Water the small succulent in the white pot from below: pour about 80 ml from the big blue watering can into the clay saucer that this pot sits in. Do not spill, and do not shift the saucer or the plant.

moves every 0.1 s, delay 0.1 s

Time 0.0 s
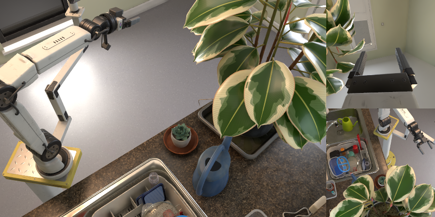C553 R468681492557531576420501560068

hold
R503504494502502502500
R508509485505506505496
R514515474508510508500
R519521465510513510494
R521524460511515511500
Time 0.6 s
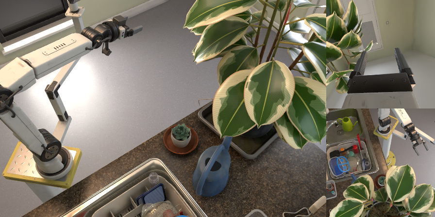C553 R474688481564529571429486569062

R522525457512516511500
R522527457512516511500
R523529458511516511496
R523528458511516510500
R522526456512516509500
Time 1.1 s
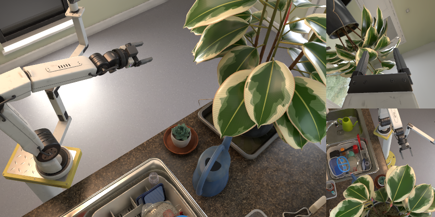C553 R485702459577529556458458580058

R521523453513516509500
R521520451514517508496
R521520452515518507500
R521523454514518507500
R521524454514517507500
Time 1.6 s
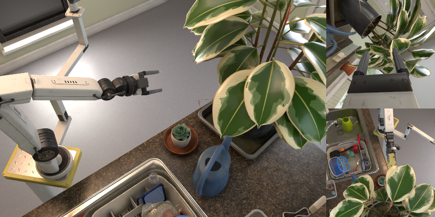C553 R496714434588529537491433574054

R521525454515517507495
R521525455516517506500
R520525456516517506500
R520525456517517505500
R521525456518516504496
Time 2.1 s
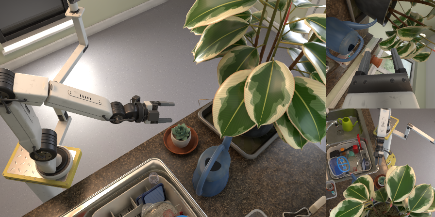C553 R507728409593531518519415549049

R522526457520516503500
R522527458521516502500
R522527460524515500500
R523527463526515499496
R521524470527513498500
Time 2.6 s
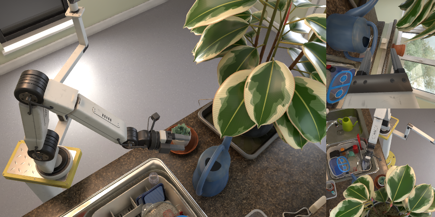C553 R519743387596529504529404502041

R518520479526510496500
R513515489523506496500
R509511496518503496500
R506506499511502497500
R503502501505501499497
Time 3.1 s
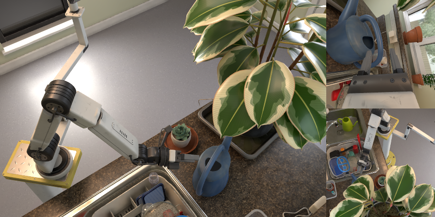C553 R526750381598521503521409464041

R500500501501500500497
hold
hold
hold
R503503495
R507506490
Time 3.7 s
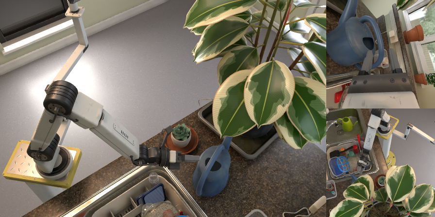C553 R526751380598521503521410463038

R512509489
R517510490500501500500
R521509493
R521507496
R519505499
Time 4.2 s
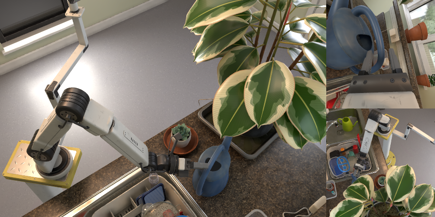C553 R536755376598521502520410463038

R516504500
R513503501
R509502500
R504500500
R501500500
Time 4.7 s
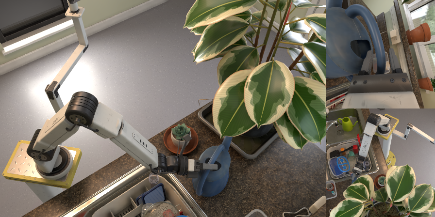C553 R542757376598521502520410463038

hold
R500500500500500500462
hold
hold
hold
hold
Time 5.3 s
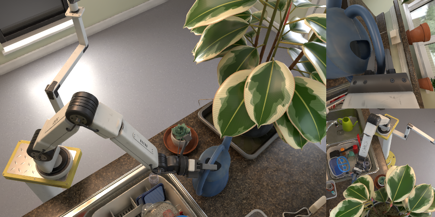C553 R542757376598521502520410462019

hold
R500495500
R500489499499498501500
R501480498498495500500
R501476496497493500500
R503474494498490499500
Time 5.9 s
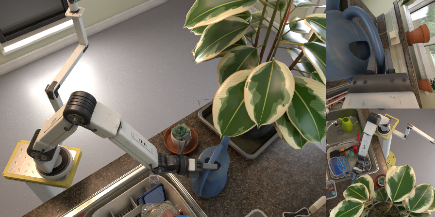C553 R542753375597523506523409466018

R503478494499488498500
R503481493498487498500
R502486493497487499500
R502490492496487500500
R502492493496486500500
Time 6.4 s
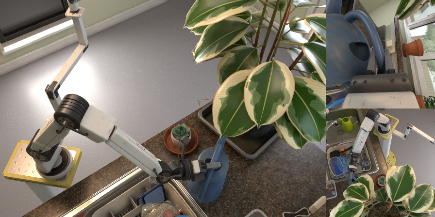C553 R543745372593524527530407479018

R502493492496487499500
R502493493496487499500
R502494492496487499500
R501494492496487498500
R501495493495487498500
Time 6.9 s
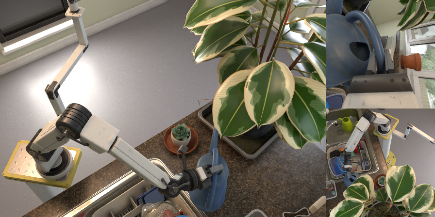C553 R544743368583528547534406496018

R501495493495488498500
R501496493496489498500
R501497493497490498500
R501499494497491499500
R501499496497492499500
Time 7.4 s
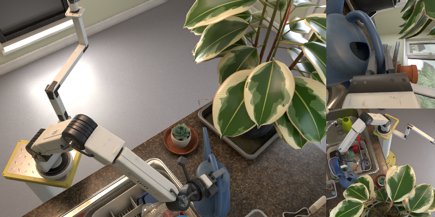C553 R544743364572531562531406511018

R500499497498495499500
R500499498499498499500
R500499499500499499500
hold
hold
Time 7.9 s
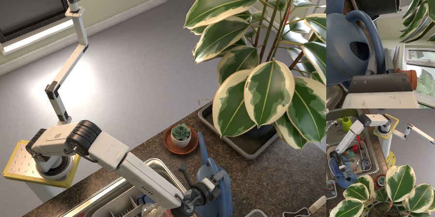C553 R545744363568532566529406516018

R499497499
hold
hold
hold
hold
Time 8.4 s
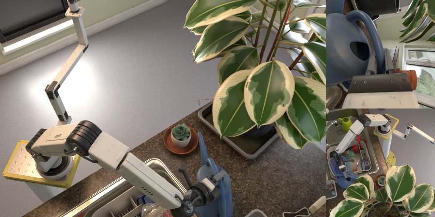C553 R545744363568532566529406516018

hold
hold
hold
hold
R499497500499500500500
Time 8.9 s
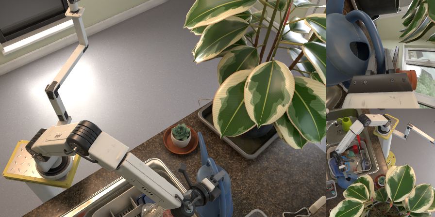C553 R545744363568532566529406516018

R498497500
R497497501498500500500
R497498501497500500500
R496498502496500499500
R496498502496500499500
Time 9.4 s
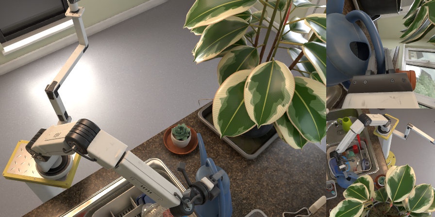C553 R544744364568535565529406520018

R497497502496500500500
R497497503496500500500
R498498503496500499500
R499498503496500499500
R499497503497500499500
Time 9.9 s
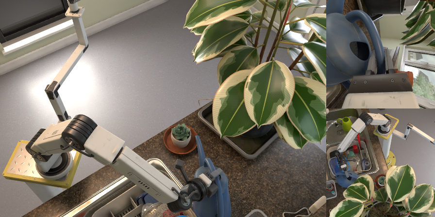C553 R542744365568539562528408527018

R499497502
R499498501499500500500
hold
hold
hold
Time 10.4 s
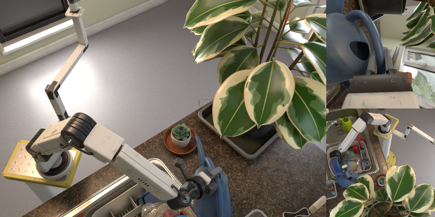C553 R542744366569540561528408528018

hold
hold
hold
hold
hold
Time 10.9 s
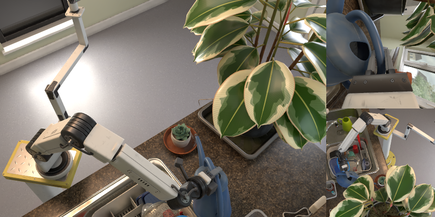C553 R542744366569539561528408528018

hold
hold
hold
hold
hold
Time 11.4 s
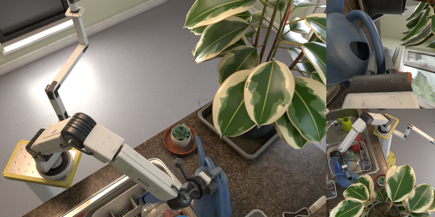C553 R542744366569539561528408528018

hold
hold
hold
hold
hold
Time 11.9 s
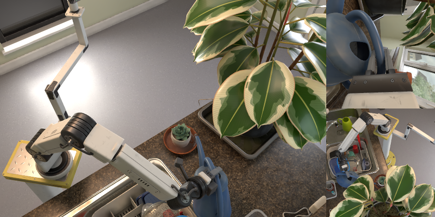C553 R542744366569539561528408528018

hold
R499497500498500500500
hold
hold
hold
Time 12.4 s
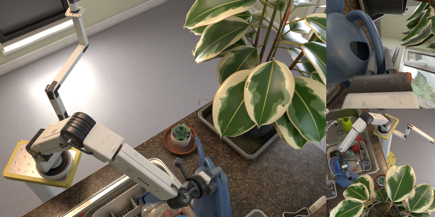C553 R542744366568540561528409530018

hold
hold
hold
hold
hold
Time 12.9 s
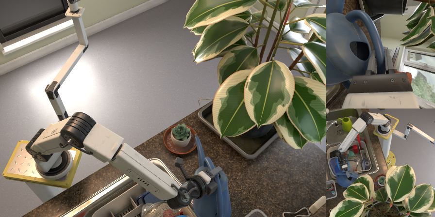C553 R542744366568540561528409529018

hold
hold
hold
hold
hold
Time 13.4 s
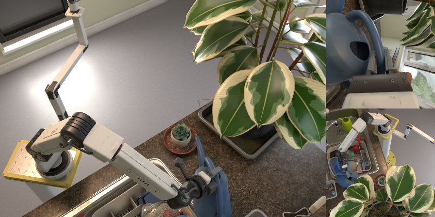C553 R542744366568540561528409529018

hold
hold
hold
hold
hold
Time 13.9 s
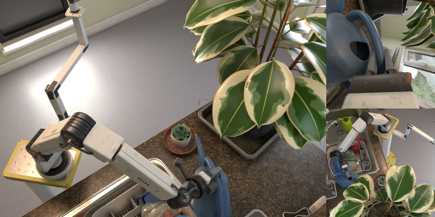C553 R542744366568540561528409529018

hold
hold
hold
hold
R499497500500500499500
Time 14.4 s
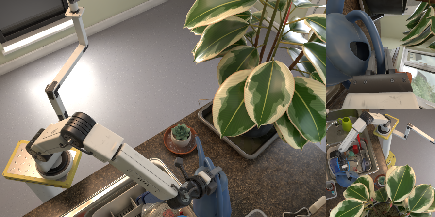C553 R542744366568540561528409529018

R499497500502500500500
R499497501504500501500
R499497501504500501500
R500497501505500500500
R500497501505500501500
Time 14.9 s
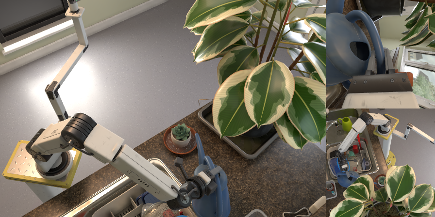C553 R542744367568537563528407523018

R499497500505500501500
R499497497504500501500
R500497498503501500500
R500496500503503500500
R499495503505506501500
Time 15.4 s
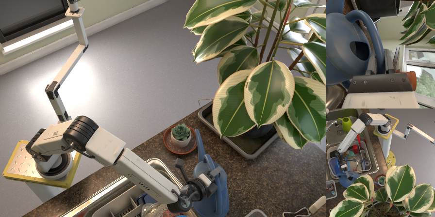C553 R542743367569532565529406515018

R499496504507509501500
R499498506508510501500
R499500506509511501500
R499501505509511500500
R500501505509511499500
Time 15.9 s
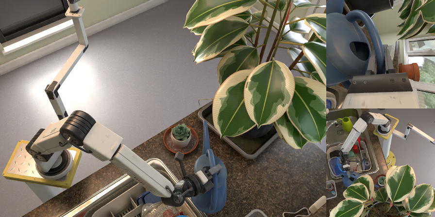C553 R542743369579524556531405497018

R500502505509511500500
R499502505510512500500
R499503505509512499500
R499504506509512498500
R499504506508512498500
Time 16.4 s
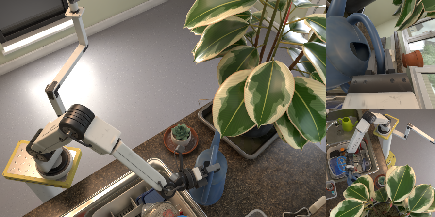C553 R542746372590516540526406477018

R499504505508513498500
R499503504506513498500
R499504504506512498500
R499505504505510499500
R499508504503508499500
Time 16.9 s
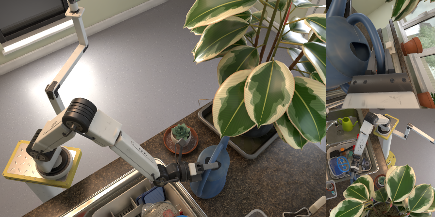C553 R542750375598509519516408463018

R499509502502505499500
R499510501502503499500
R500507500
R500505501
R500504501
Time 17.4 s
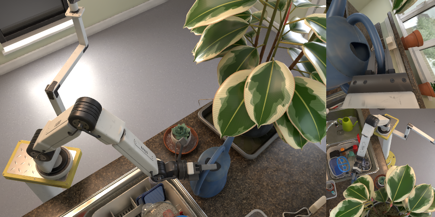C553 R542755376599508511512409461018

hold
hold
hold
hold
hold
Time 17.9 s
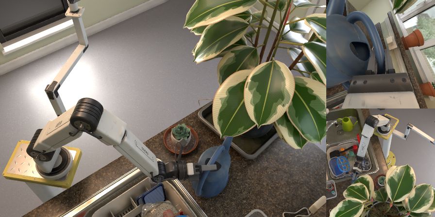C553 R542755376599508511512409461018

hold
R500502501500500500522
hold
hold
hold
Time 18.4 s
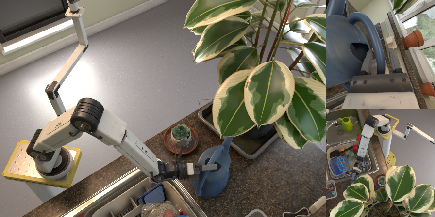C553 R542756376599507511511409461040

R497501499
R487500498
R476497497500500500529
R467492496
R462487495
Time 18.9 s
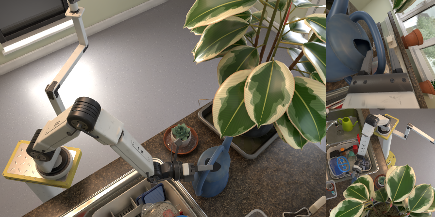C553 R534755375599508511512409461052

R465480496
R472476496
R479478497
R485483498
R492491500
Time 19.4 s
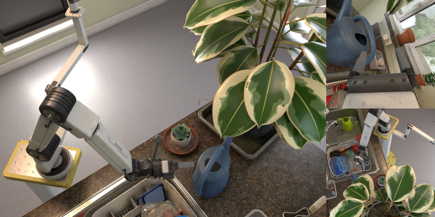C553 R519744373599508511512409461068

R498497500
hold
hold
hold
hold
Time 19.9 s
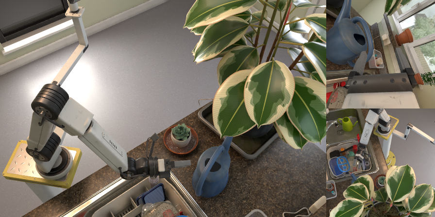C553 R517743373599508511512409461068

hold
hold
hold
hold
hold
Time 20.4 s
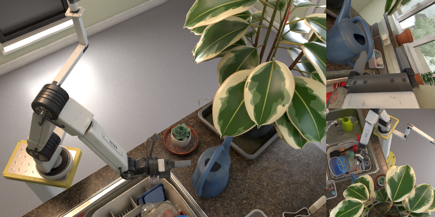C553 R517743373599508511512409461068

hold
hold
hold
hold
hold
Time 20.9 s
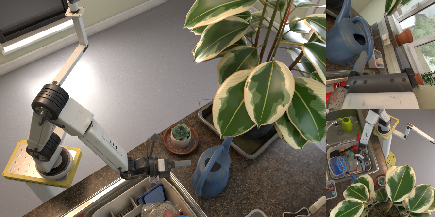C553 R517743373599508511512409461068

hold
hold
hold
hold
hold
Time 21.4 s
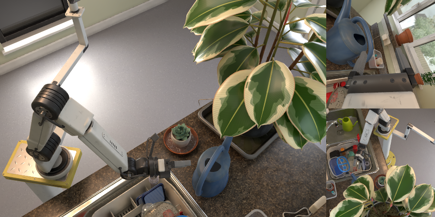C553 R517743373599508511512409461068

hold
hold
hold
hold
hold
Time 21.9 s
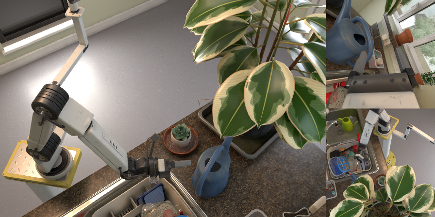C553 R517743373599508511512409461068

hold
hold
hold
hold
hold
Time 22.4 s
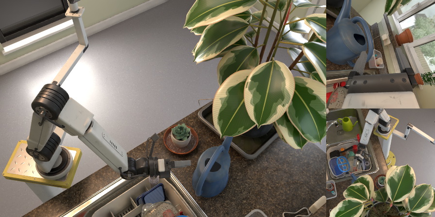C553 R517743373599508511512409461068

hold
hold
hold
hold
hold
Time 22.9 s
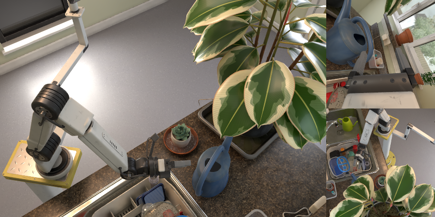C553 R517743373599508511512409461068

hold
hold
hold
hold
hold
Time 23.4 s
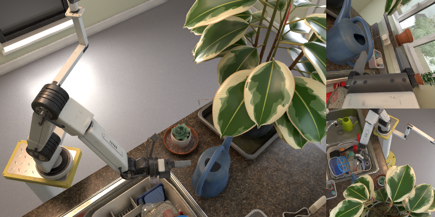C553 R517743373599508511512409461068

hold
hold
hold
hold
hold
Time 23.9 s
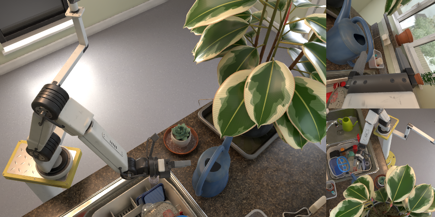C553 R517743373599508511512409461068

hold
hold
hold
hold
hold
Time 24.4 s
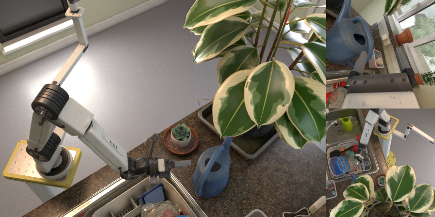C553 R517743373599508511512409461068

hold
hold
hold
hold
hold
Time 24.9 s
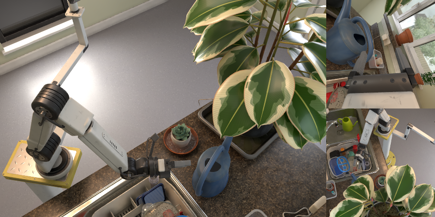C553 R517743373599508511512409461068

hold
hold
hold
hold
hold
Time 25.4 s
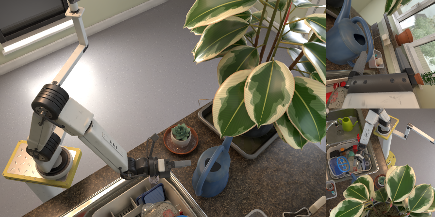C553 R517743373599508511512409461068

hold
hold
hold
hold
hold
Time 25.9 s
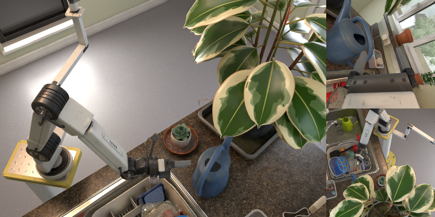C553 R517743373599508511512409461068

hold
hold
hold
hold
hold
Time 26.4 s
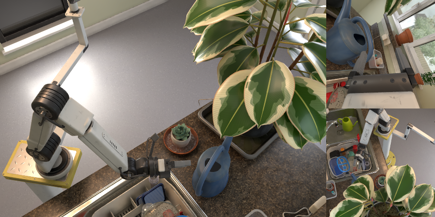C553 R517743373599508511512409461068

hold
hold
hold
hold
hold
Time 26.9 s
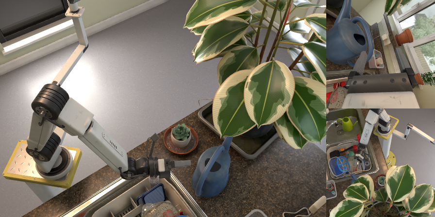C553 R517743373599508511512409461068

hold
hold
hold
hold
hold
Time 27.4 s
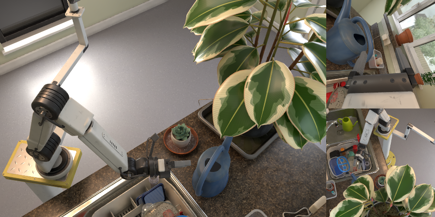C553 R517743373599508511512409461068

hold
hold
hold
hold
hold
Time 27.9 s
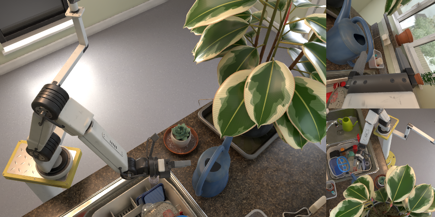C553 R517743373599508511512409461068

hold
hold
hold
hold
hold
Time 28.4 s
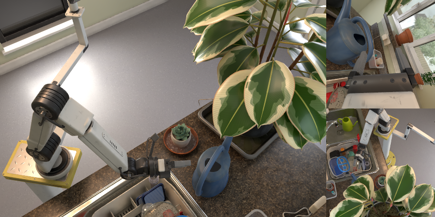C553 R517743373599508511512409461068

hold
hold
hold
hold
hold
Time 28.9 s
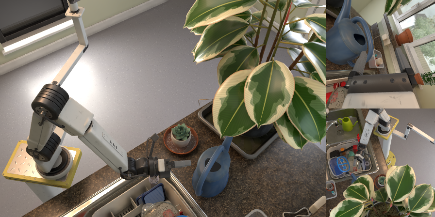C553 R517743373599508511512409461068

hold
hold
hold
hold
hold
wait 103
done
